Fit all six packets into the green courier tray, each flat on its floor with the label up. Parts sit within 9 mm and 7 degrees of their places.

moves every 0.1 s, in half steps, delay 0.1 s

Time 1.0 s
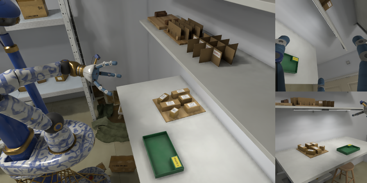C537 R463614424596516477486456411142t500418647i571541647m429541647e350595378

hold
R500504500
R500514500e500514500
R500526500e500528500
R500538500e500538500
R500546500e500540500
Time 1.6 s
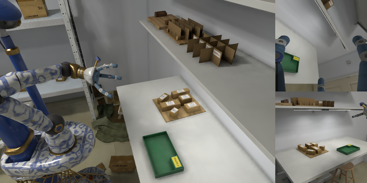C537 R463618424596516477486456411142t500418647i571541647m429541647e350598378

R500550500e501542502
R500546500e500542500
R500542500e500542500
R500540500e500542500
R502540499e500542500
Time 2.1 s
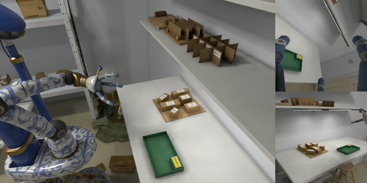C537 R463630424596516477486456411142t500418647i571541647m429541647e350609378

R502540499e500542500
R500542500e500542500
R500542500e500542500
R500540500e500542500
R500542500e500542500
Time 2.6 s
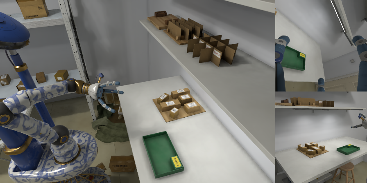C537 R463642424596516477486456411142t500418647i571541647m429541647e350621378

R500540500e500542500
R500538500e500542500
R500532500e499542498
R500522500e499536498
hold
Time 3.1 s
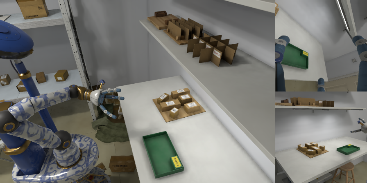C537 R463651424596516477486456411142t500418647i571541647m429541647e350632378

hold
hold
hold
hold
B497501506
B491504521
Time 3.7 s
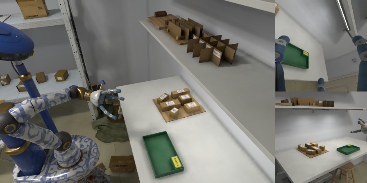C537 R463652424596516477486456411142t500418647i571541647m429541647e350634378

B482508539
B475511552
B473511558
B475510555
B480508543
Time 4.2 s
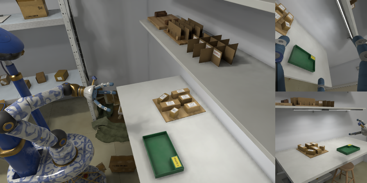C537 R450652442598516491499456410142t500418647i571541647m429541647e345634380

B488505525
B497503512
B504506514
B508513527
B511520543
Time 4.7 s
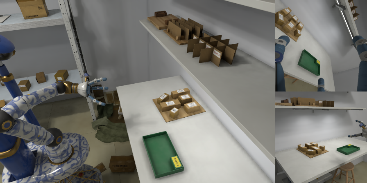C537 R441652454599516501509456410142t500418647i571541647m429541647e343634381

B513526556
B514530565
B515533570
B516534572
B516533571
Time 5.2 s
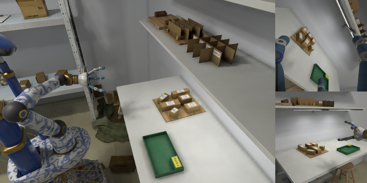C537 R432652489596516522527456414142t500418647i571541647m429541647e351634397

B515530567
B513526558
B511521546
B507514532
B504507517
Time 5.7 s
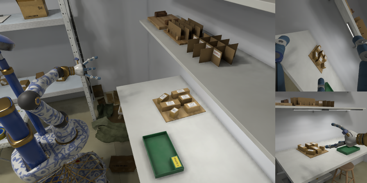C537 R414652524589516543546456423142t500418647i571541647m429541647e356634416

B503502503
B507500495
B514500491
B521500488
B527499484
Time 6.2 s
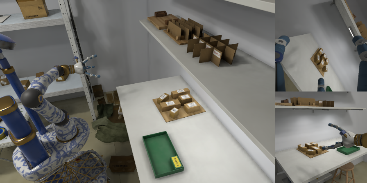C537 R414652528588516545547456423142t500418647i571541647m429541647e358634420

B533499481
B539499478
B544498476
B547498473
B550498471
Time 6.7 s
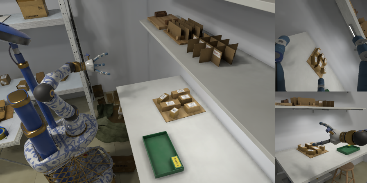C537 R434652536591516538541456420142t500418647i571541647m429541647e370634432

B552498470
B553496469
B553495468
B552495469
B550498472
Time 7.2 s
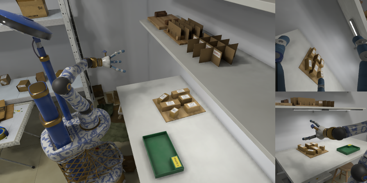C537 R464652542595516528532456416142t500418647i571541647m429541647e389634447

B548499474
B544499475
B540498475
B535500480
B529501485
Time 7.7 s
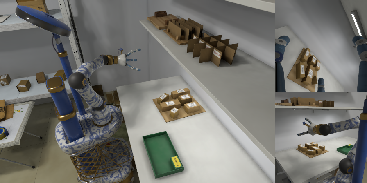C537 R491652545597516518524456413142t500418647i571541647m429541647e408633461

B521500488
B514500492
B507501494
hold
hold
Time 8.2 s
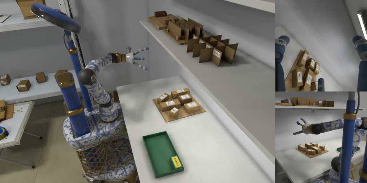C537 R503652549598516515520456413142t500418647i571541647m429541647e416633465

hold
hold
hold
hold
hold
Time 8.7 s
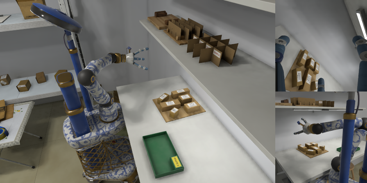C537 R503652548598516514520456412142t500418647i571541647m429541647e415634463

R505512488499500505500t500505500i495497500m505497500
R516526472497498511500t500511500i491495500m509495500
R528538456495496515500t500511500i490494500m510494500
R533548446495496519500t500509500i491495500m509495500
R537552441494498522500t500507500i491495500m509495500e504526459
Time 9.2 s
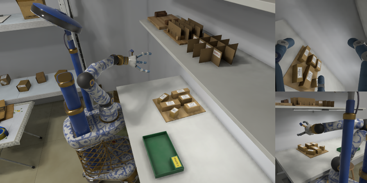C537 R508658541596525516526456414124t500430647i561535647m439535647e414636459

R537554441493496523500t500505500i491495500m509495500e508526463
R538554443493496523500t500505500i491495500m509495500e509524467
R537554441493498523500t500506500i491495500m509495500e511522471
R537554441493498523500t500508500i491495500m509495500e514518473
R537554441493496523500t500508500i497498500m503498500e516516477
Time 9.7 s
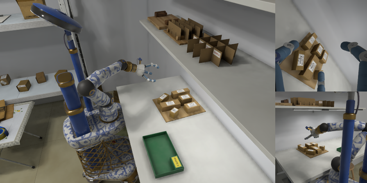C537 R518674526587546517538458418097t500439647i547527647m453527647e416643450

R538554443493496523500t500508500i497498500m503498500e522516478
R538554443493498523500t500500499i499499500m501499500e527516479
R538554443494498522500t500499500i493496499m507496499e531516482
R537556441494498522500t500499500i499499500m501499500e534516483
R537554444492498521500t500505500e538516482
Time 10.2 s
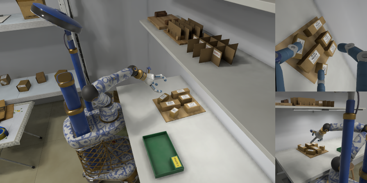C537 R529689510575564517550463422083t500445647i541523647m459523647e422647444

R532550449493498520500i502501500m498501500
R525540460495498515500t500500499
R518528471495498512500t500503500i495497499m505497499
R507514484t500502500i500501500m500501500
R500504496i501501500m499501500
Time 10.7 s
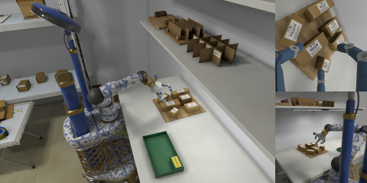C537 R536701499563576516558467425079t500450646i540523646m460523646e430651441

hold
hold
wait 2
R497498502
R495498503
hold
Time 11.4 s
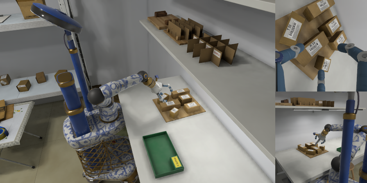C537 R536700499564576516557467425082t500451646i542524646m458524646e431651441

hold
hold
R511510503
R525522504
R539532507e543498507
R546540508e553500508
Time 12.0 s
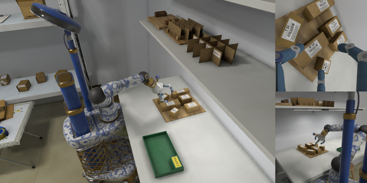C537 R539703500563576516557467425082t500451646i542524646m458524646e433650442

R543546507e550502510
R534546506e540502509
R516544504e528504504
R503540501t500503500i498498500m502498500e516504500
R496532500t500508500i493496500m507496500
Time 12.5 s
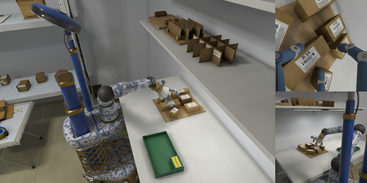C537 R549714501563576516558468425082t500451646i542524646m458524646e444650444

R496524500t500512500i490494500m510494500
R498514501t500505500i497498500m503498500
R498506501i497498499m503498499
Rt500504499i494497498m507495498
Rt500507498i490494497m510493497
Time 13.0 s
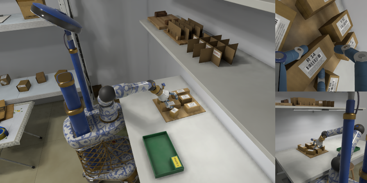C537 R549720501564576516557467425066t500459647i535520646m465521646e446650444

Rt500507498m509494498
Rt500512498i491495499m512491498
Ri494497499m511490497
R496486500t500512498m511489497
R496466500m510487497
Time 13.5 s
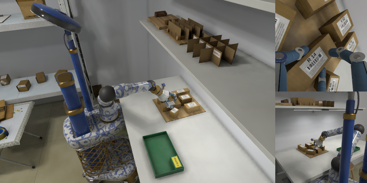C537 R549720501564576516557467425052t500462646i522513644m469522646e446650444

R497442502
R498424501e488502495
R494412494e486504492
R489412485m510486496e482506490
R479436461e469516479
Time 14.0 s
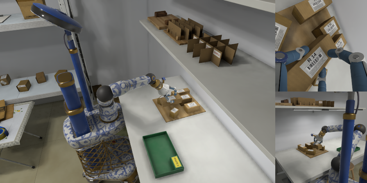C537 R548704500563576516557467425051t500462646i521512643m469522646e442650444

R468466433e455530464
R459490410e443542454
R454504402m509485496e436550454
R454510397e435556460
R454512397e438558465
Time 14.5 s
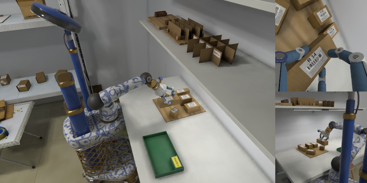C537 R540695482564575516558467425051t500462646i521512643m468521646e428658435

R454512397498502501500e441556470
R452510398e444556475
R452510398e444550484
R454512397e443528498
R454518397e442510508
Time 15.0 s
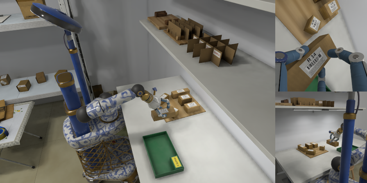C537 R528698455564575516557467425052t500461647i521512643m468521646e412673427

R454522402e449506511
R457532411e459504513
R463540424e468500512
R472538444497502502500e478492510
R482528464e489488509
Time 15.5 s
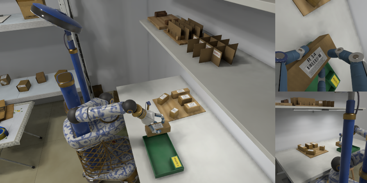C537 R518705431564575516558467425052t500461647i521512643m468521646e398675430

R490514483e497490506
R495504496500500500500e501496502
Rm509485496
hold
R497500502
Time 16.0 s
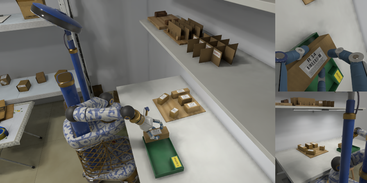C537 R516709426564575516557467425052t500461647i521512643m467520646e396673432

R499510505
R499520510501502502500
R499524510
R497524506500500500500e501496502
R496524505e500492504
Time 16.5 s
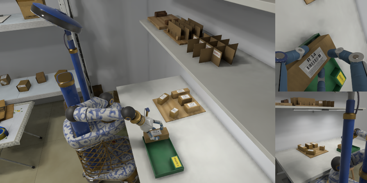C537 R516713427563576515557468424052t500461647i521512643m467520646e396673432

R496524505e502492503
R496524505e504492502
R497522502e504492502
R497514502e504494502
R497504502
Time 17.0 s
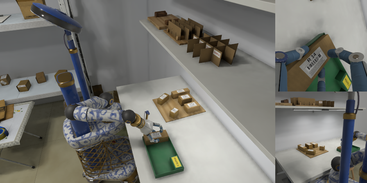C537 R516719428563576516557468425052t500461647i521512643m467520647e395671433

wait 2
Rt500505499m505493499
R499498503t500501500m501500500
R501498502t500499500i501501500m499500500
R501496502t500498500i502501500m499500500
Rt500498500i503502501m499500500
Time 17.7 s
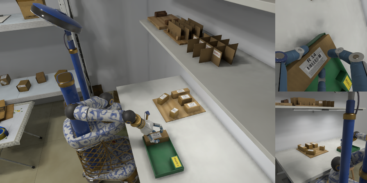C537 R516720428563576516557468425055t500460647i521513643m465522647e396671434

R498498501t500497500m498500500
Rt500495500i511506502m496501500
Rt500498500i512507502m495501499
Ri511506502m497500500
R498496501i507504501m501499500
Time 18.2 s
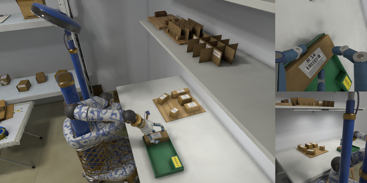C537 R516719428563576516557468425069t500456647i532519645m461523647e396670434

R498482501
R497462502
R498438504
R501424506500498500500t500503500i498499501m502498500
R510428522502492499500i497498500m503498499
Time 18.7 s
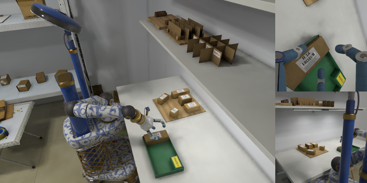C537 R516709429563576515557468425071t500456647i537522646m462522647e396667435

R521444539501486497500t500506499i492495499m508495498e529496490
R534474559501478497500t500501500i499499500m502499500
R544498576502472496500
R550510585501468495500
R548514586501468495500
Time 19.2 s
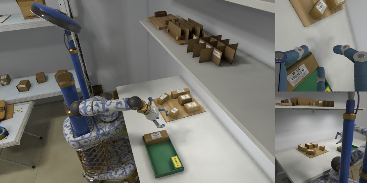C537 R525701443561575528570467436063t500460647i534520646m466519646e405666433

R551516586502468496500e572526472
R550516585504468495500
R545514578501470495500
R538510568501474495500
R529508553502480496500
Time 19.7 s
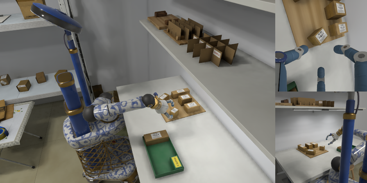C537 R538705465553572545584465458064t500460647i535520646m466520647e423671427

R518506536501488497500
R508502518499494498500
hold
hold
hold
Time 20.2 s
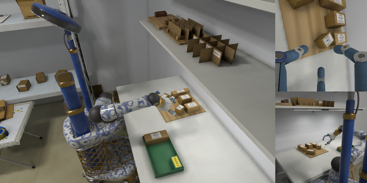C537 R542706472550571550587464465064t500460647i535520646m466520647e431672427

R509502511
R523506524499500503500
R539508535
R548510542497500502500e562492515
R552512546497500502500e567490519
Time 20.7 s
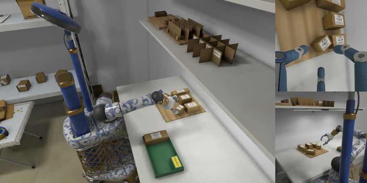C537 R548707477548572550587466465064t500460647i535520646m466520647e437670428

R551512547497500502500e566490522
R547512544497502502500e562492522
R543516538497502502500
R529524525
R512532512t500503500i498499500m502499500
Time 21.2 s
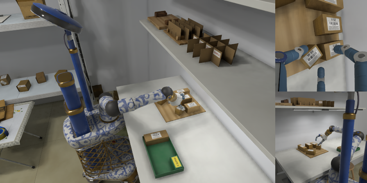C537 R561712488546575547588467466064t500460647i535520646m466520647e453668434

R500530504t500509500i493496500m507496500
R497524502t500512500i490494500m510494500
R496516500t500505500i496498500m504498500
R497508499t500504499i495497499m505497499
R498504501498500501500t500506498i492496497m508494497
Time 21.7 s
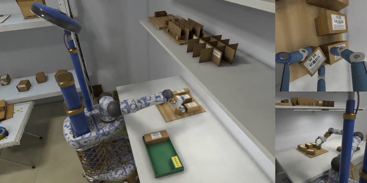C537 R562718489547575547588467466048t500468647i527516647m473517647e455670433

Rt500509497i489494496m511491496
Rt500509497
Rt500511497i494496498m511489496
R498496501
R498484501
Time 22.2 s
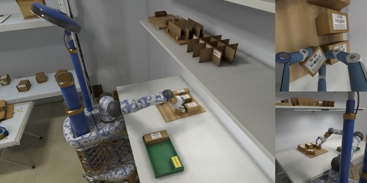C537 R562718489546576547588467466036t500471646i516509642m476518646e456670434

R498468501m509487495
R496446500
R496428500
R495412496500504500500
R494410490502508499500e493472516
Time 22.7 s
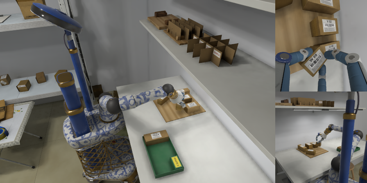C537 R562705488546576546588467466035t500471646i514508642m476517646e455666436

R487430473502520499500e476472510
R482458457500530500500m508486495
R481482451499534498500
R481496451499536498500
R481502451500538500500
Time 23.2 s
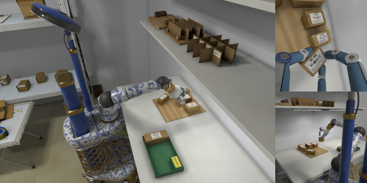C537 R559692478556575534578467446035t500470647i514508642m475517646e446656439

R482504453500538500500
R482504453500538500500
R482502453499536498500
R483502455499536498500
R484504456500538500500m508486495
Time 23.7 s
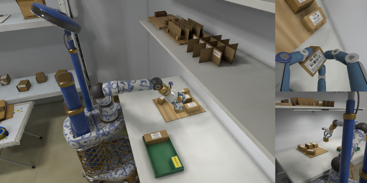C537 R555693465565575513555467423035t500470647i514508642m475517646e434646446

R484502456500538500500e486464543
R484502456497538499500e491466544
R482502457497536499500e497466550
R483502459500536500500
R483502459500538500500
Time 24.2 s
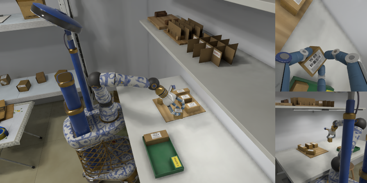C537 R552695452565575490525466409035t500470647i514508642m474516646e430636459

R484504456500538500500
R484502456499538498500
R482500457499538498500
R482500457498538501500
R482502457500538500500
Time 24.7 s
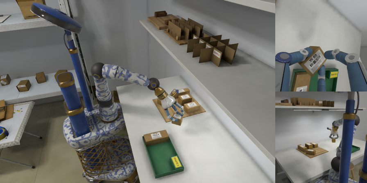C537 R548696439558575468492467406035t500470647i514508642m474516646e433629473

R483502455499536498500
R480500454499536498500
R482500453500538500500
R482502453500538500500
R481504451497538499500
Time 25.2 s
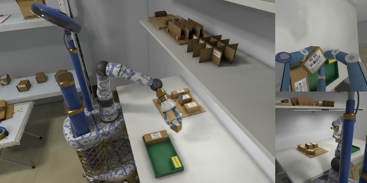C537 R544696426543575451461467414035t500470647i514508642m474516646e438628478

R480504449497538499500
R478508443500538500500
R477512437500538500500e527528452
R476518431500534500500e525530448
R476524431499528498500e521530448
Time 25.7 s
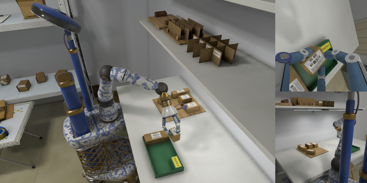C537 R538699410523575438434466433035t500470647i514508642m474516646e445632471

R479522445499520498500m508486495e514528452
R482518462500512500500e508522465
R489508481498506501500e506512483
hold
hold
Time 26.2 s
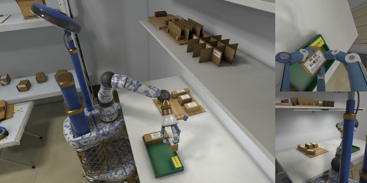C537 R534703399515575435426465443036t500470647i514508642m473515646e447637461

hold
R492508502499498503500
R488518503499496503500
R489528502499496503500
R496532500
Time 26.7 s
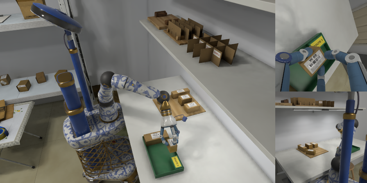C537 R533706399515575435427464442036t500470647i514508642m473515646e447637461

R497532499
R497526499
R498524501
R500522500
R500520500
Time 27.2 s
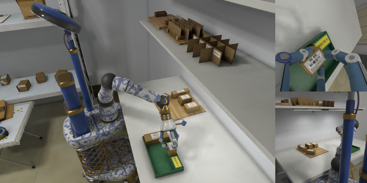C537 R533714399514575435428463442036t500470647i514508642m473515646e448639459

R502520499
R502522499e506518478
R499520498e502520476
R497510499e502512483
hold
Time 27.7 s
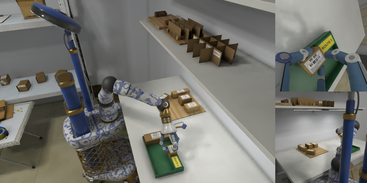C537 R534719398514575435428463442036t500470647i514508642m473515646e449642456

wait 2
R498502501t500505498m505493498
R498504501t500499500m500500501
Ri501501500m499500500
Rt500498500i502501500m498500500
Rt500498500i503502500m498500499
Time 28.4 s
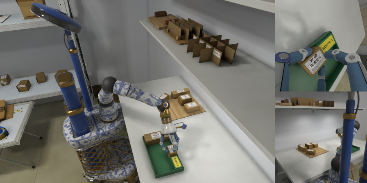C537 R534719398514575435428463442038t500469647i515508642m472517647e449642455

Rt500497500m497500500
Rt500495500i510506503m495501500
Rt500497500i512507503
Ri511506503m499501500
R497496502i507504502m501500500
R497482502
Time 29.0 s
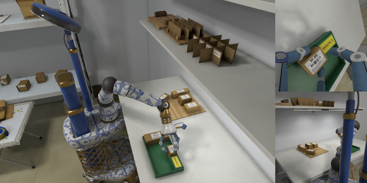C537 R534720398514575435428463442054t500464647i527515645m467518647e449642455

R497462502
R498436504
R501422509t500498500i503502500m498501500
R512430532t500492500i508505500m493504500
R522450557502500499500t500487500i512507500m489506500
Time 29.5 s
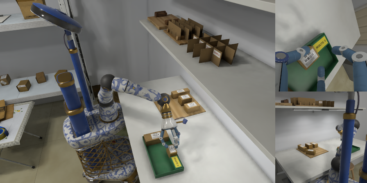C537 R534707399515575435428463441057t500463647i531518646m468518647e447639458

R531474577t500484500i514508500m486508500
R538494589502498499500t500483500i515509500m485509500
R542504596504498500500t500483500i516509500m484509500
R541506599t500483500i516509500m484509500
R541506599502500499500t500486500i514508500m487508500
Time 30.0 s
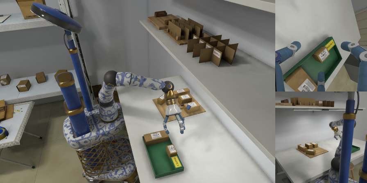C537 R543701419516576437428465440103t500440647i551530647m449530647e453638464

R541504599502498499500t500491500
R540504597503498498500
R540506597
R540506597504500500500
R541504599504498500500
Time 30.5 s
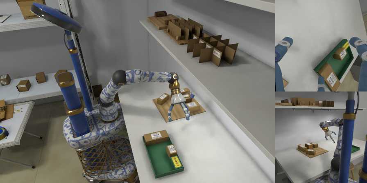C537 R555702445517577438428466439134t500425647i565538647m436537647e465641469

R543504598e556524537
R540506597502498499500
R541506599503498498500
R540504597
R541504599503498498500
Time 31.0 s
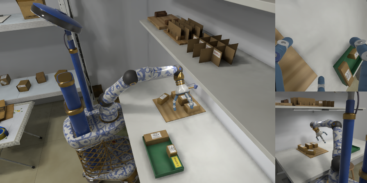C537 R567704471517578440429468437134t500425647i565538647m436537647e480647479

R542504596
R538504589502498499500
R533504580502498499500
R525502562
R516502544
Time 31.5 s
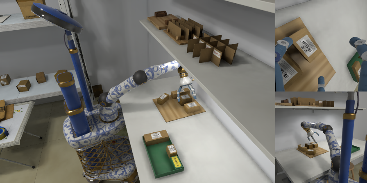C537 R578705496518580442430469436134t500425647i565538647m436537647e493657495

R506500522
R500500507
R498500501502500499500
hold
hold
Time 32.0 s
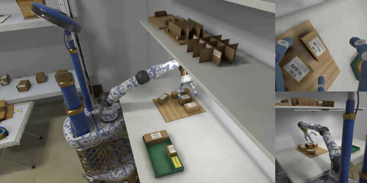C537 R581705501518580443430470436134t500425647i565538647m436537647e496661500

R501502486
R509504467
R514506448
R514508441
R513518451499498498500
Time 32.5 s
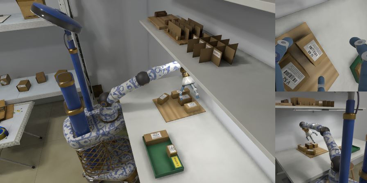C537 R583706495518580443430470435134t500425647i565538647m436537647e497662497

R509530467
R503538485e508518479
R498538497t500503500i498499500m501499500e510518482
R497532499t500509500i493496500m506496500
R498524501500500500500t500512500i490494500m509494500
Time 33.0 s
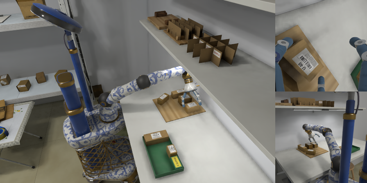C537 R585714487519580443430470435133t500426647i565537647m436537647e498665491

R497514502i490495500m509495500
R497506502t500496500i500500501m500500501
Rt500499501i497498502m504496502
Rt500505502i492495502m509492502
Rt500508501i490494501m511493501
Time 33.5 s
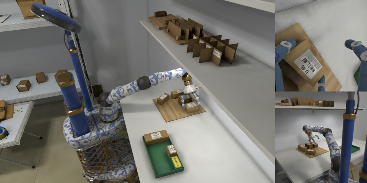C537 R585718487519580443430470435118t500431647i556533648m443534648e498666490

Rt500512500i489494499m513492500
R497496499t500512500i492495499m512491500
R497484499t500512500i494496499m511488500
R496468500m510486499
R495448503t500508500i501501500m507487500
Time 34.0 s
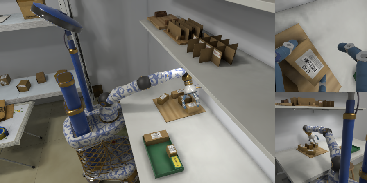C537 R585717487519580443430470435101t500435647i542524648m448535648e498665490

R497430502t500506500i505503500m504489500
R494416497t500504500i508505499m502491500
R487412489t500503500i508505499m501493500
R471432471t500503501i506504500m502495501
R457458451499502498500t500502501i505503500m503496501
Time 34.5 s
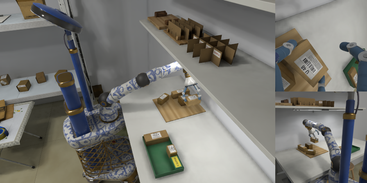C537 R585698486519580443430470435108t500434646i548528647m444533647e496661495

R443482431m503497501
R436498422500504500500t500506501i498498500m508494501
R431506418t500510501i492495501m513491501
R432508419t500512500i489494500m515489500
R431506418500502500500i491495500
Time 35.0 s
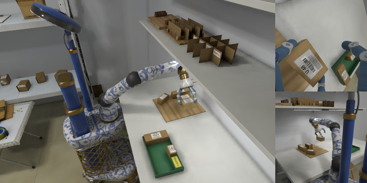C537 R570694468519579442429470436109t500434647i549528647m445534647e481649478

R433506417500504500500t500514500i493496499m514486500
R432506419t500511501i499500500m509487501
R431506418501504502500t500508501i504502500m506489501
R431506418t500506500i507504500m503490500
R433506417500504500500t500505500i507504500m503492500
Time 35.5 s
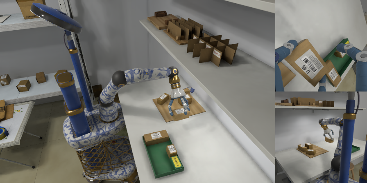C537 R553696446518580442427471438101t500435647i541524647m447534647e461640467

R433506417t500505500i506503499m503493500
R433506417t500504501i504503500m504494501
R431508418500502500500i503502500m504495501
R431510418500504500500t500503501i502502500
R437512424t500505501i500499500m506494501
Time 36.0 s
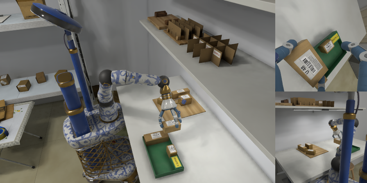C537 R535698423517580442426471439110t500434646i550529647m444534646e443635463

R444516433t500509501i495497500m512491501
R457514451t500513501i489494500m516488501
R471510466t500514500i489494499m517487500
R484506484t500512500i494497500m513487500
Rt500508500i502501500m507488500
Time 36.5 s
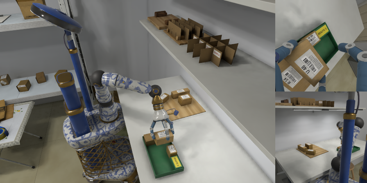C537 R523701407516580442425471440101t500436647i541524647m447535647e434635461

Rt500506501i506503501m504489501
Rt500505500i507504500m502490500
R497500502500502500500t500504501i507504500m502493501
R499506505504504502500i506503500m503494501
R500514507506504503500t500504501m504495501
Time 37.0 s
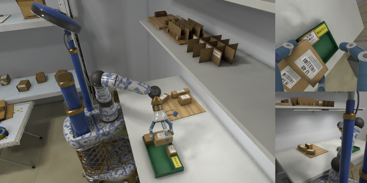C537 R522702407516580442425471441107t500434646i547527647m444534646e434635461

R499520505505504501500t500504500m504496500
R497522502t500505501i499500500m507494501
R498522504t500509501i494497500m512491501
R497524502t500513501i489494500m517488501
R496522500t500514500i490494499m516487500
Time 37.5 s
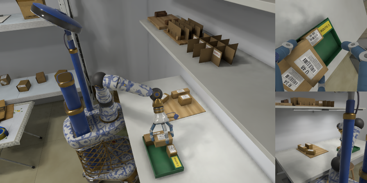C537 R522707408513582444424472442108t500434647i548528647m445534647e436636459

R497522502t500512500i496497499m511487500
R498524504t500508500i503502500m506487500
R499524503t500506501i506504501m504489501
R500522504t500505501i507504501m503491501
R500522507t500505501i506503500m503493501
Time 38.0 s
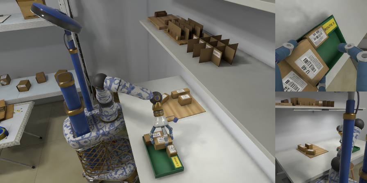C537 R522714408513582444424472442103t500435646i543525647m446534646e437638457

R499522505t500504500i505503499m503494500
R499520505m502494500
R498512504502500499500t500504500i503502499m501494500
R498504504i502501500
hold
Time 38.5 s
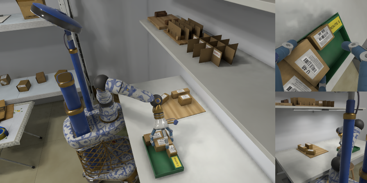C537 R523719409513582444424472442109t500435646i550529647m447536646e438639455

Rt500505501i498499501m503491501
Rt500505501i496498500m505493501
R497500502t500502500i499499500m501497500
R498500501t500499500i502501500m499500500
R497498499t500498500i504502500m498500500
R497496499t500497500i504502500m498500500
R497496499t500497500i504502500m497500500
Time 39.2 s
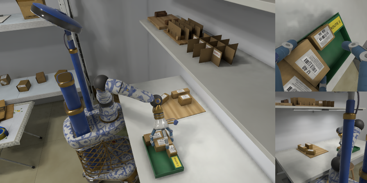C537 R523719409513582444424473441111t500434646i551529647m446537646e438639455

Rt500495500i507504500m494502500
Ri508505499m493501500
Rt500498500m495499500
Rm499497500
R498496501t500501500m500498500
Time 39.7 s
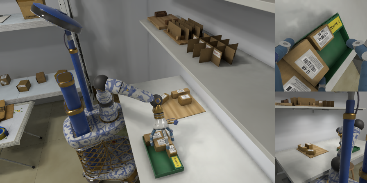C537 R523719409513582444424472441126t500428646i560535647m439538646e438639455

R498478501i501500500
R497456502
R496430505500498500500
R495416512500494500500t500503500i496498500m503498500
R497428534499484498500t500509500i491495500m508495500
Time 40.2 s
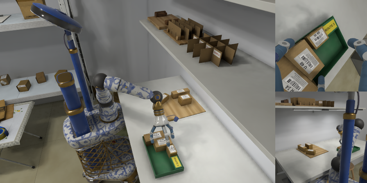C537 R523710409513582444424473441126t500429646i561535646m439536646e436637458

R499452554496472498500t500512500i489494500m511493500
R499478566496466498500i489494500m511493500
R498498568499464498500t500506500i489494500m511493500
R497506567501462497500t500504500i489494500m511494500
R498508564500460496500t500505500i489494500m511494500
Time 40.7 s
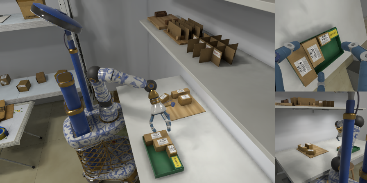C537 R524699422528581448440473425096t500442646i547527646m453527646e427631468

R498508564500462496500t500507500i491495500m509495500e456512480
R498508564501462497500t500509500i496497500m504497500
R499508561501462497500t500510500i497498500m503498500
R498508559500462496500t500501500
R499506558500462496500t500503500i493496499m507496499
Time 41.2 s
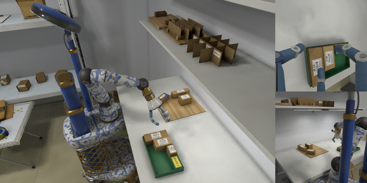C537 R525701439547579461469473409071t500453646i536521646m464521646e415633465

R499506558501462497500i499500500m501500500e475532454
R498508557501462497500t500505500e480536449
R498508557501460497500t500501500m498501500e483536452
R498506559500460496500t500503499i496498499m504497499e488536456
R498506557500462496500t500502500i501500500m499500500e493536456
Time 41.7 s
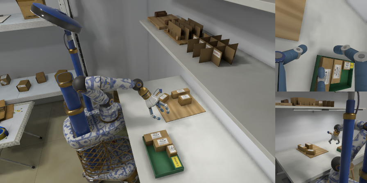C537 R525702455561577480502473404065t500457646i534520646m466520646e408641455

R498506557498462497500t500503500i497498500m503499500e500538456
R498506557499462498500t500501501i503501501m498502501
R498506557501462497500
R498506557500462496500
R497508558500462496500i501501500e520544456
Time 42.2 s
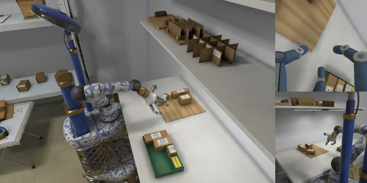C537 R526704471566575502534471411063t500460647i534519647m467520647e407650445

R498506559498462497500m499500500e527546454
R499506558498462497500e534542459
R499506561501462497500
R498508564501462497500
R498508564498462497500
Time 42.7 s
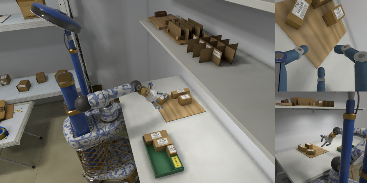C537 R526705487564573524562469428065t500460647i535520647m465520647e413660434

R499506566498462497500e555540470
R499506566500462496500e560542472
R500506563501464497500
R498506559501468497500
R498506548499476498500
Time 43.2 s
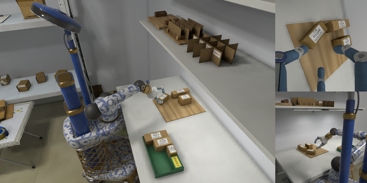C537 R526707505555571544582466454065t500460647i535520647m465520647e427668428

R499504533499482498500
R498502517
hold
hold
hold
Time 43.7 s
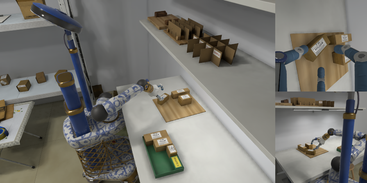C537 R526708513549571551587465466065t500460647i535520647m465520647e434671428

hold
hold
R511504515499498498500
R526512529e543494510
R540518541
R542524545500498500500
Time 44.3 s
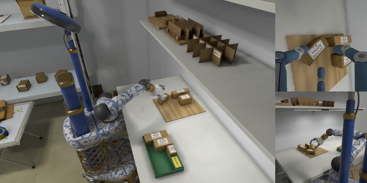C537 R530710516549571552587464466065t500460647i535520647m465520647e438670429

R531532533
R516540516t500503500i498499500m503498500
R503534505t500509500i493496500m508496500
R498526501t500512500i490494500m511494500e507510496
R497514502t500508500i493496500m506496500
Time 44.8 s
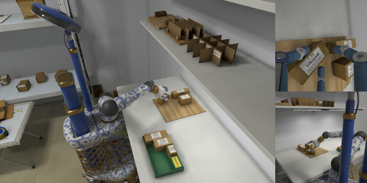C537 R536718522548571552588465467054t500466647i531518647m470517647e448667433

R498506501t500503499i496498499m504497499
R498504501t500506497i494496497m508493496
Rt500509497i490494496m511491495
hold
Ri496498498m509491496
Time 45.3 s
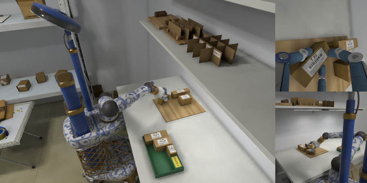C537 R536720522548571552588465467039t500470646i519511644m475517646e449668432

R498498501m509490496
R498486501m508489496
R498470501
R497448502
R496430500e497496502
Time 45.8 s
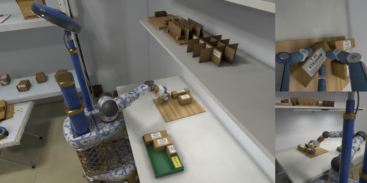C537 R536715522548571552588465467037t500470646i517510642m475517646e448667433

R496418498e497494502
R497414490500502500500e492492502
R492430467500504500500
R490452443502508499500
R489478418502510499500t500508497m507488496
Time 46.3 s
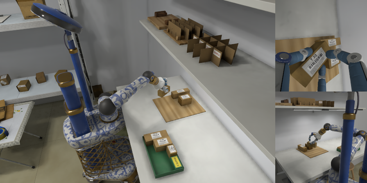C537 R535696517549571551587465465037t500470646i517510642m475517646e445665433

R487496403500512500500e450536469
R488504396500512500500e448540470
R488506396498514501500e447534477
R486508397498514501500e442520488
R486506397498514501500e440508496
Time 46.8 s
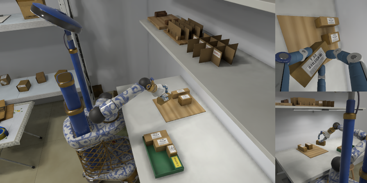C537 R533695491555570545582465456038t500470646i517510642m475516646e431673426

R485506395500514500500e445508497
R487504394499514498500e448500503
R487504394497514499500e456500505
R486506397498514501500e463496508
R486506397498514501500e469496507
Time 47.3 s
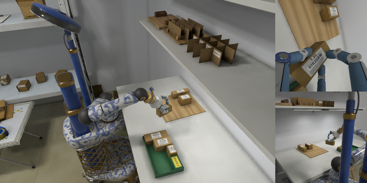C537 R530696462560570538576464446038t500470646i517510642m475516646e416674426

R485504395498514501500e476502502
R485504395500514500500e485512497
R486504397500514500500
R486504397497514499500e493496504
R486504397497514499500e498492504
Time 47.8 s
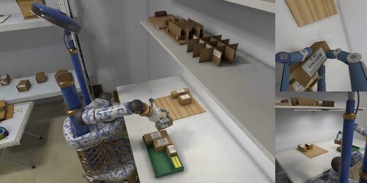C537 R527697434564570531569465437038t500469646i517510642m475516646e410676426

R486504397498514501500m507488496e506500499
R486504397498514501500e514512492
R486504397498514501500
R486504397499514498500
R487506399499514498500
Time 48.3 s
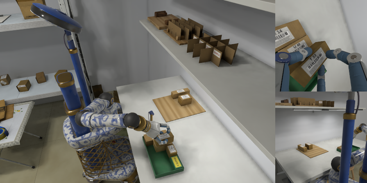C537 R524699406567571523561464430038t500469646i517510642m474515646e411677426

R487508399498512501500
R488512408498508501500
R490516420498506501500
R492514440
R495512459
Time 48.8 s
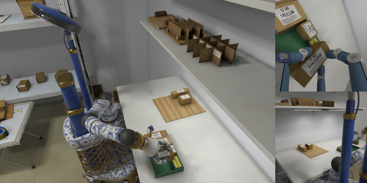C537 R522702381569571518556465425038t500469646i517510642m474515646e419681423

R496506481499502498500
hold
hold
hold
R500514500499500503500
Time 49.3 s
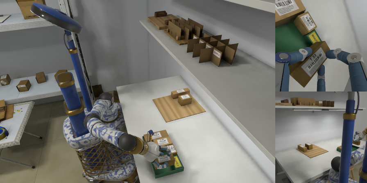C537 R521703377569570517555464425038t500469646i517510642m474515646e423682423

R501528502499498503500
R501534502e504508495
R499532503501498502500e503506498
R499528503e504502500
R499524503e502502499
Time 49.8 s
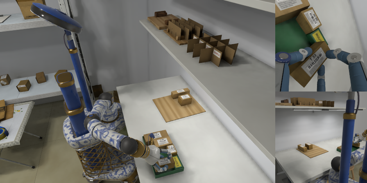C537 R522711377567572518557465426038t500469646i517510642m474515646e423684422

R497520499e502504499
R497520499e504500500
R498520497e504504500
R496518498e504502500
R497520499e503504498
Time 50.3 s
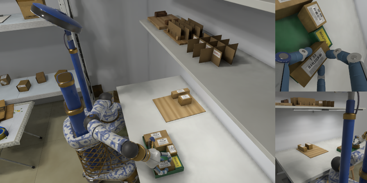C537 R522716377567572518557465426038t500469646i517510642m474515646e422684422

R497518499e504502500
R497512499e504500500
hold
hold
hold
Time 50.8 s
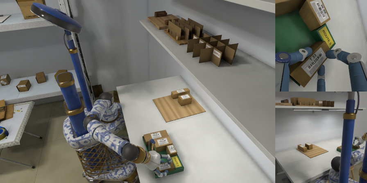C537 R522720377567572519557466426038t500469646i517510642m474515646e422684422

Rt500507498m506493498
R498500501t500502499m502497499
Rt500499500m499500500
Rt500499500i501501500m499500500
Rt500499500i502501500m498501500
Rt500498500i503502500m498501500
Rt500496500i504502501m496502500
Rt500496500m498501500
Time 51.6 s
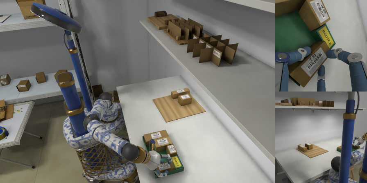C537 R523720377567572518557466425043t500466646i519511642m472517646e422684422

R497500502t500498500i506503502
R497488502i507504502m499500500
R497468502i508504502
R498444504i506504502
R500424507
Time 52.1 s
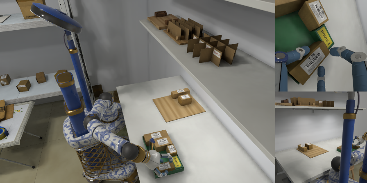C537 R522717376567572518557465425054t500463646i527516645m469518646e422682422

R503420521t500497500i505503501m496502500
R508434546498500501500
R514458571499498503500
R520484590499498503500i502501500
R525500601499498503500
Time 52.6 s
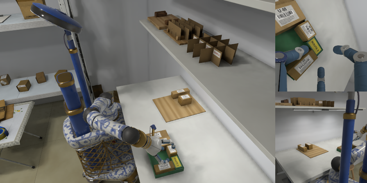C537 R524700385566573518558466426063t500460646i533519646m466520646e422672427

R524504609499498503500
R524504609499498503500
R523504607499498503500
R523504607500498504500
R524504609500498504500
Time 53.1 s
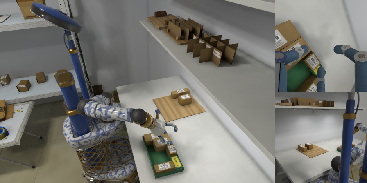C537 R531701413564575517560467427064t500460646i534520646m465520646e416662433

R524504609499498503500
R523504607499498503500e519468524
R523504607500498504500
R524504609
R524504609499498503500
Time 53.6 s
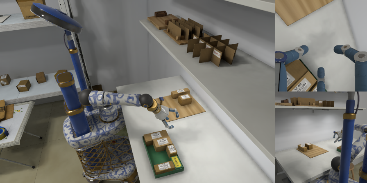C537 R538702441560578517562469428064t500460646i534520646m465520646e419651441

R523504607499498503500
R523504607500498504500
R523504607500498504500
R524504609499498503500
R524504609499498503500e548474546
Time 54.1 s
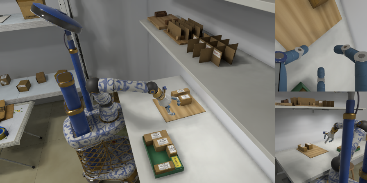C537 R545704470556581517563471428064t500460646i534520646m465520646e429640453

R523502607499498503500e551478547
R523504607499498503500e553480550
R521504608499498503500
R521504608499498503500
R523502607499498503500
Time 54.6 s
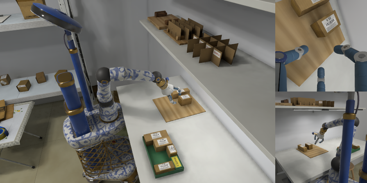C537 R552705498553583516565472430064t500460646i534520646m465520646e442633468

R523502607499498503500
R521502603499500503500
R520502597499500503500
R515502581501498502500
R509502559501498502500
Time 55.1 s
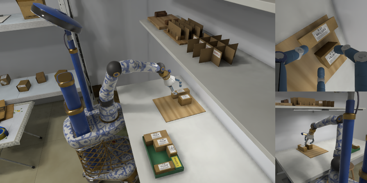C537 R559706525550585515567473430064t500460646i534520646m465520646e456632482

R504500535
R500500516
hold
hold
hold
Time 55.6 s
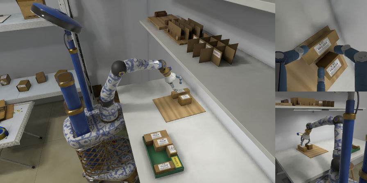C537 R561707534549586516567474431064t500460646i535520646m465520646e461633485

R511502503
R529506506
R544512509
R552516509
R544524509
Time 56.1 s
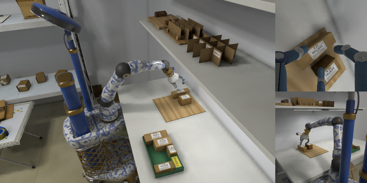C537 R568709535549586516568474431064t500460646i535520646m465520646e467636484

R532532507500502500500
R514534504
R503534501t500503500i498499500m502499500
R497530499t500508500i493496500m507496500
R497522502t500512500i490494500m510494500
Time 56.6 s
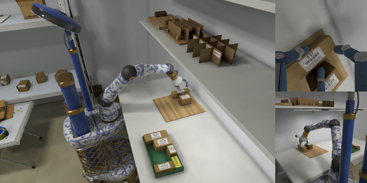C537 R574717536548586515567475430062t500462647i534520646m466519646e476642485

R497514502t500510500i490494500m510494500
Rt500500499i499499499m501499499
Rt500501498i498499498m504496497
R500504500t500505497i494497497m508493496
hold
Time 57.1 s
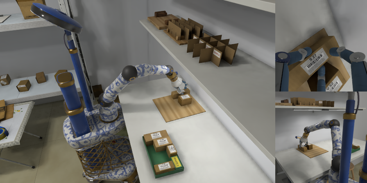C537 R574720536549586515567475430045t500468646i525514645m473516645e476642485

Rt500510498i493496498m510493497
R498498501m509492497
R498484501i497498499m509491497
R496466500m509489497
R496442500
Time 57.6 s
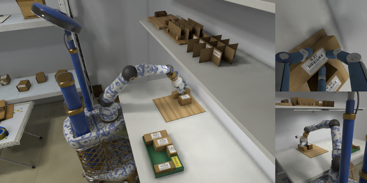C537 R574718536549586515567475430037t500470646i517510643m475517646e476642485

R496422500499500498500
R494412494499502498500
R488412484500506500500
R478434462500514500500m507488496
R467460436500522500500
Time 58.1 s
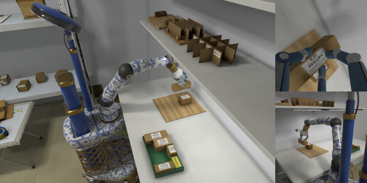C537 R573697533549586514565474428037t500470646i516510642m475517646e471638485

R459484415500528500500
R455498403500532500500
R451504401500534500500
R451506401500536500500
R451506401498536501500
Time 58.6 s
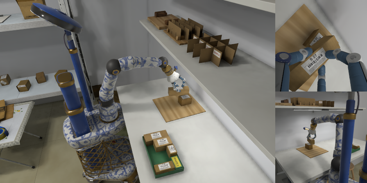C537 R562695509552585500542474413037t500470646i516510642m475516646e453630485

R451504401498536501500
R451504401498536501500e457484534
R453504400500538500500e466488536
R451502401500538500500m507488496
R450502399498538501500
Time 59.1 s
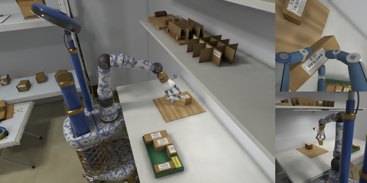C537 R550696482549585483511474404037t500470646i516510642m475516646e440625494

R449504400498538501500
R449504400500538500500
R450502402500538500500
R450502399498538501500
R451504401498536501500
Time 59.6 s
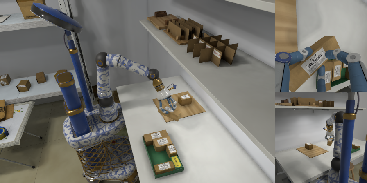C537 R537698454540586467477474406037t500470646i516510642m474516646e435624498

R450504402500536500500
R450502402500536500500
R449502400500536500500
R449504400497536499500
R450504402497536499500e501512442
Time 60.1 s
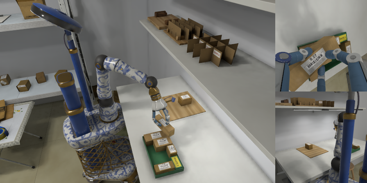C537 R525699427527586456448475419037t500470646i516510642m474516646e436625491

R451504401499532498500e496516430
R450506402500530500500
R452512410498522501500
R460514419498514501500e492520440
R468514438e489518449
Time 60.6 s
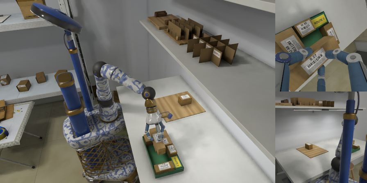C537 R512701401514586450429474435037t500470646i516510642m474516646e435628476

R476512459499502498500
R487506482m507488496
hold
R498498501
hold
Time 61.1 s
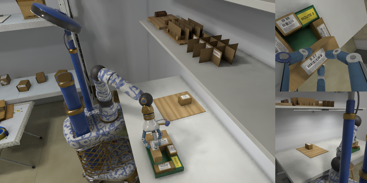C537 R508704394514585450428474436038t500470646i516509642m473515646e433630469

R497500502
R489506509499500503500
R484512512500500504500
R487518510
R493522504
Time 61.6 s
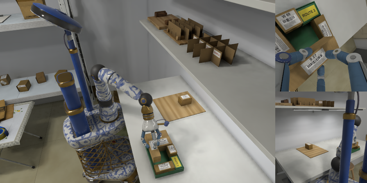C537 R507705395512586450428473436038t500470646i516509642m473515646e432630470

R497522502
R499522503
R502522503
R502522503
R498522501
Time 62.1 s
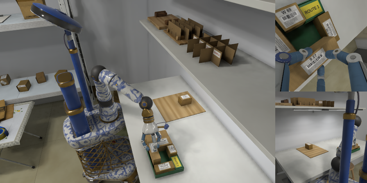C537 R507712395512586450428473436038t500470646i516509642m473515646e433631469

R497522502
R496522500e498510480
R494522501e496510477
R494520501
R497518502
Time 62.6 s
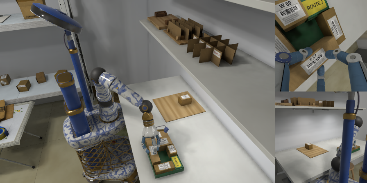C537 R507718395512586450428473436038t500470646i516509642m473515646e433632466

R497512502
hold
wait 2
R497500499t500507498m507492497
R498498497t500502499m502497499
Rt500499500m499500500
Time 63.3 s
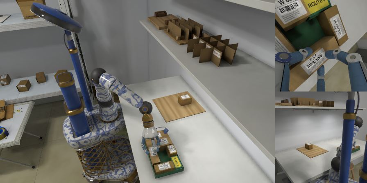C537 R507720395512586450428472436038t500470646i516509642m473515646e433633464

R497496499t500499500i501501500m499500500
R497496499t500499500i502501500m499501500
Rt500498500i503502501m498501500
Rt500496500i507504502m496502500
Ri510506503m497502500
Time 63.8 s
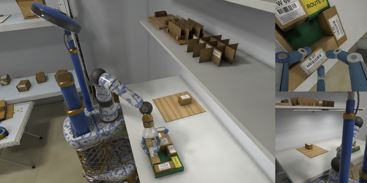C537 R507719395512586450428473436043t500467647i518511643m470517647e433633464

Ri510506503m499501500
R498496501i507504502
R497478502i505502501
R498456504
R500434507i502501500
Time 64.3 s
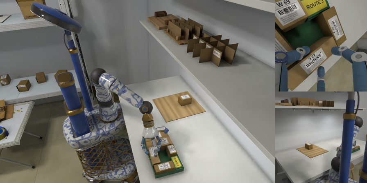C537 R507717395512586450428473436056t500463647i530517646m468518647e433633465

R506422518t500498500i503502500m498501500
R517434541t500492500i508505500m493504500
R529458566499500498500t500487500i512507500m489507500
R541482585t500484500i515509500m486509500
R547496596497498499500t500483500i516509500m484509500
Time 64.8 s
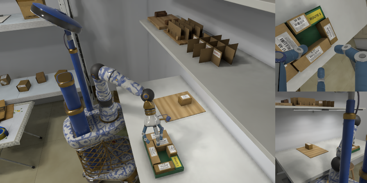C537 R511701403512585450428473436072t500456647i538522646m462522647e432629473

R549502599t500483500i515509500m485509500
R548502602499498498500t500489500
R547502600
R549502599499500498500
R549504599499500498500
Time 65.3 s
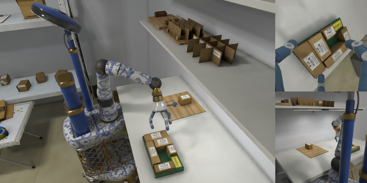C537 R524701429513584448429472436115t500434647i557533647m444533647e438627480

R547504600
R547502600499498498500e547512498
R549502599
R550502601499500498500
R549502599499500498500
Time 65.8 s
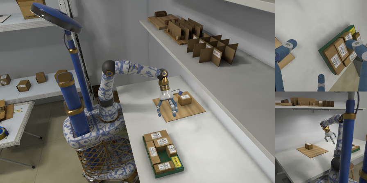C537 R538702455514583446429471436116t500434647i557533647m443533647e449630480

R547502600498498497500
R546502598
R549502599
R549504599499500498500
R547504600
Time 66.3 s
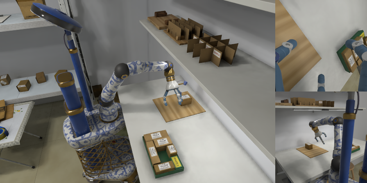C537 R552702481516582445429471436116t500434647i557533647m443533647e468637483

R546502598499498498500
R548502597
R546502598496498498500
R542502591
R539502582
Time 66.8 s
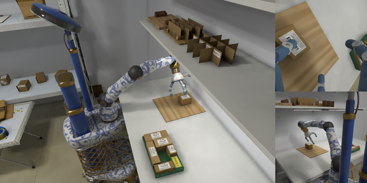C537 R565703508516581443429470436116t500434647i557533647m443533647e487649497

R529500562
R518500543
R508500521
hold
hold
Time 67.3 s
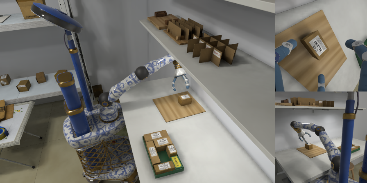C537 R572703522517580443429469437116t500434647i557533647m443533647e495659511

R497498499499500498500
R499500498
R503506485
R508512465
R513516446499498498500
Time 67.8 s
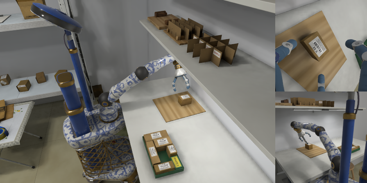C537 R573704521517580442429470437116t500434647i557533647m443533647e495659510

R516522437
R510532450
R504538472t500504500i497498500m501499500e508514470
R501532490t500510500i493496500m506496500
R501524497t500512500i489494500m509494500
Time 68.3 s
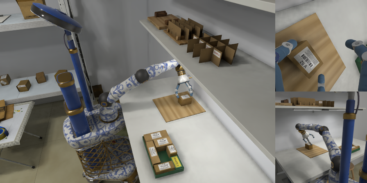C537 R577711508518580442429470436115t500435647i557533647m443533647e495660501

R498514501i491495500m510494500
R497508502t500493500i495497500m499500500
Rt500495500m502498500
R497502499t500502500i494496500m506494500
Rt500511500i487492499m515490499
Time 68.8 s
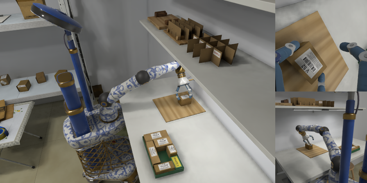C537 R577715508518580442429470436100t500438647i546527646m449530647e496661500

Rt500512500i487492499m515491499
R497496502t500514499i488493498m516490498
R497484502t500514499m513488498
R497468502t500510499i499500500m507488499
R497448502t500507500i505503501m504488500
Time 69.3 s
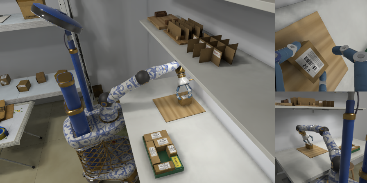C537 R577713508518580442429470436080t500443647i530517645m457531646e496661500

R495430499t500505500i507504501m502489500
R492418491500496500500t500505500i506504501m502491500
R487420478500492500500t500504500i505503501m503493500
R477442453499484498500m504494500
R466470430499476498500
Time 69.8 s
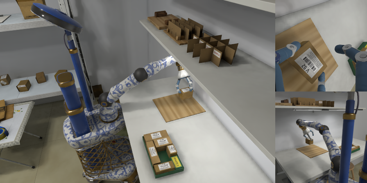C537 R576696506520580443431470434088t500442646i537522646m453528647e493656501

R457490411499470498500t500507501i499499500m507493500
R455500403500466500500t500508500i496498499m510491499
R454504402498464501500t500509500i495497499
R453506404498464501500t500508500i497498499
R453506404501464502500t500507500i501500500m507491499
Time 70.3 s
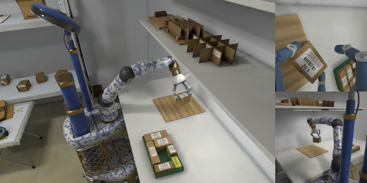C537 R567693483536579451452470417086t500442646i535520646m454529647e470640479

R454504402501464502500t500505500i503502501m505492500
R454504402498464501500i504502501m504493500
R455506403498464501500t500504500i503502500m503494500
R454506402501464502500i503502500
R453506400501464502500i501501500m505493500
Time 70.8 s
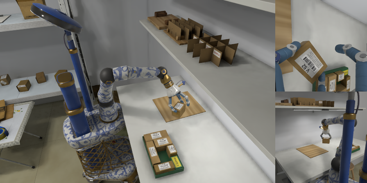C537 R556694458550579465483470406088t500442646i538522646m453529647e444635465

R451504401500464500500t500507501i497499500m508491500e432554408
R452506403500464500500t500509500i494497499m511490499e438568406
R451506401500464500500t500510500i494496499m511490499e445578414
R452508403498464501500t500509500i498498500m509490499e455584422
R452508403498464501500t500507500i502501501m506491500e464586431
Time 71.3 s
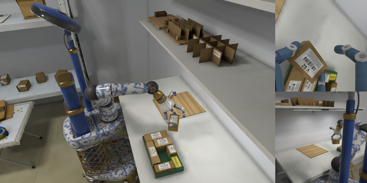C537 R544695433559579485516471406085t500442647i534520646m454529647e425649442

R452508403500464500500t500505500i504502501m504492500e476584440
R450506402500464500500i504503500m504493500e488578452
R451506404498466501500t500504500i503502500m504494500e503570461
R455506411498468501500t500504500i503502500m504495500
R459506422498472501500t500506500i499500500m506493500
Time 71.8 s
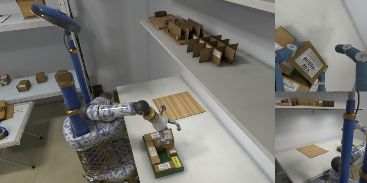C537 R532697408561579506546471416089t500442646i538522646m453529647e418670428

R468506442498480501500t500508500i497498499m509491499
R478502462498486501500t500509500i494497499m511490499
R489500481m510490499
Rt500508500i499499500m508491499
Rt500506501i503501501m505492500
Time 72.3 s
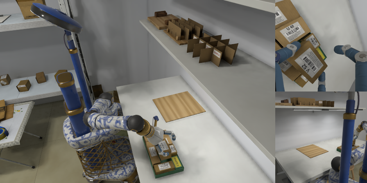C537 R525698394559579517560471425085t500442646i534520645m454529647e422677424

Rt500505500i504502501m504493500
R498500504t500504500i505503501m503494500
R502506508499502503500m503495500
R506514510499502505500
R505520509t500506500i499499499m506493499
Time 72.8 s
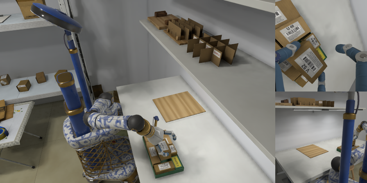C537 R525699395559579516560471425089t500441646i539522647m453529647e423677425

R500522504t500509500i495497499m510491499
R496524500t500510500i494497499m511490499
R496524500t500509500i497498500m509490500
R496524500t500507500i501500500m506491500e496500500
R496524500t500506500i503502500m504492500e497494502
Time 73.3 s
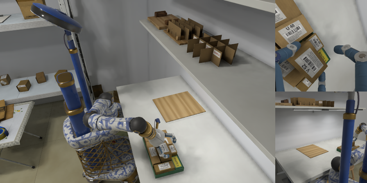C537 R526705395557581515560472425085t500442646i534520646m454529646e422679424

R496522500t500505501i504502501m504493500e497504499
R497524502t500504500i504502501m504494500e500510496
R497524502m504495500e496508498
R497522502t500505500i500501500m505493500e499502498
Rt500507500i497499499m507492499
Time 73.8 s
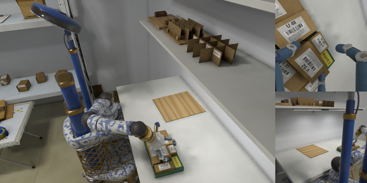C537 R526712395557580515560472425089t500442646i539522647m453529647e419679424

R497504499t500509500i496498499m509491499
hold
Rt500507500i499499500m507491499
Rt500506500i502501500m505492500
Rt500505500m504493500
Ri503502500m503494500
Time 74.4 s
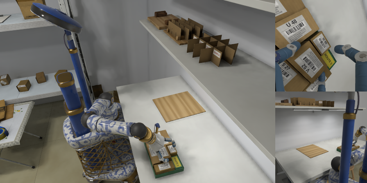C537 R526714395557580516560472425086t500442646i536521646m454529646e419679424

R497500499t500504500i503502501m503495500
Rt500505501i501501501m505494500
Rt500507500i498499500m508492499
Rt500509500i494496499m511490499
Rt500510500
R498500501t500505500i499499500m505495500
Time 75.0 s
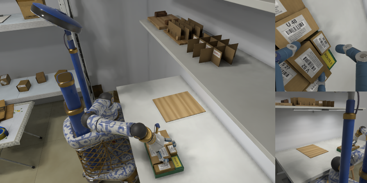C537 R526714395557581516560472425087t500442646i536521646m454529646e419679424

Rt500499500i504503501m499500500
R501498502i505503501m498500500
R501496502t500498500i505503500m498500500
Rt500498500i504502500m498500500
Rt500497500i504502500m498501500
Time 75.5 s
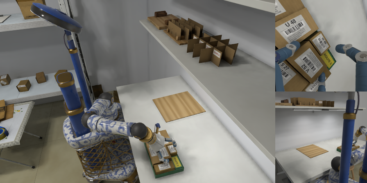C537 R527713395557581516560472425092t500440646i539522647m452530646e420679424

Rt500493500i511506500m492503500
Rt500495500i514508500m493503500
R498500501t500499500m496501500
Rm500499500
hold
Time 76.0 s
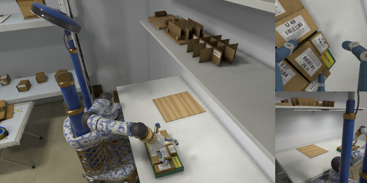C537 R527713395557581515560472425111t500435647i553530647m445533647e420679424

R498490501t500501500
R498472501
R494448501t500501500
R487426501
R473416497t500495500i505503500m495503500
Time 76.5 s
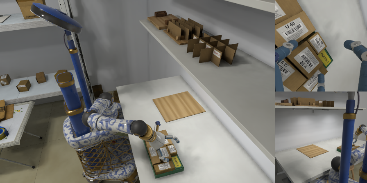C537 R526707395557581515560472425111t500436646i554531647m445532647e421676425

R456418491t500490500i510506500m490505500
R443426485
R439436487t500495500m495503500
R447450489t500498500
R460464491
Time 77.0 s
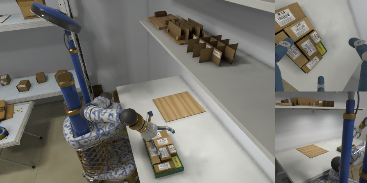C537 R515687392557580515560472425132t500427646i564537647m436537647e419668429

R475480494
R487492498
hold
hold
hold
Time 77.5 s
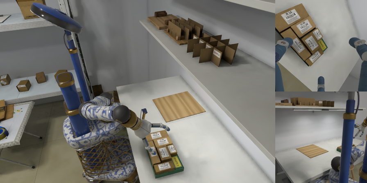C537 R510682391557580515560472425133t500426646i564537647m435537647e418666430

R497500502
hold
hold
hold
hold
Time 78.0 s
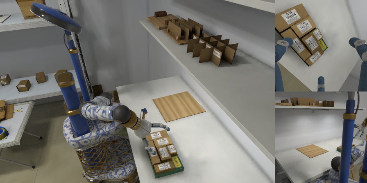C537 R510682391557581515560472425133t500426646i564537647m435537647e418666430

hold
hold
hold
hold
hold
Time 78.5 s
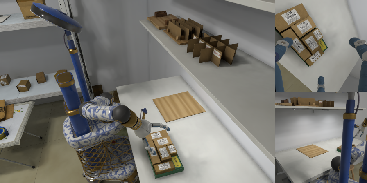C537 R510682391557581515560472425133t500426646i564537647m435537647e418666430

done
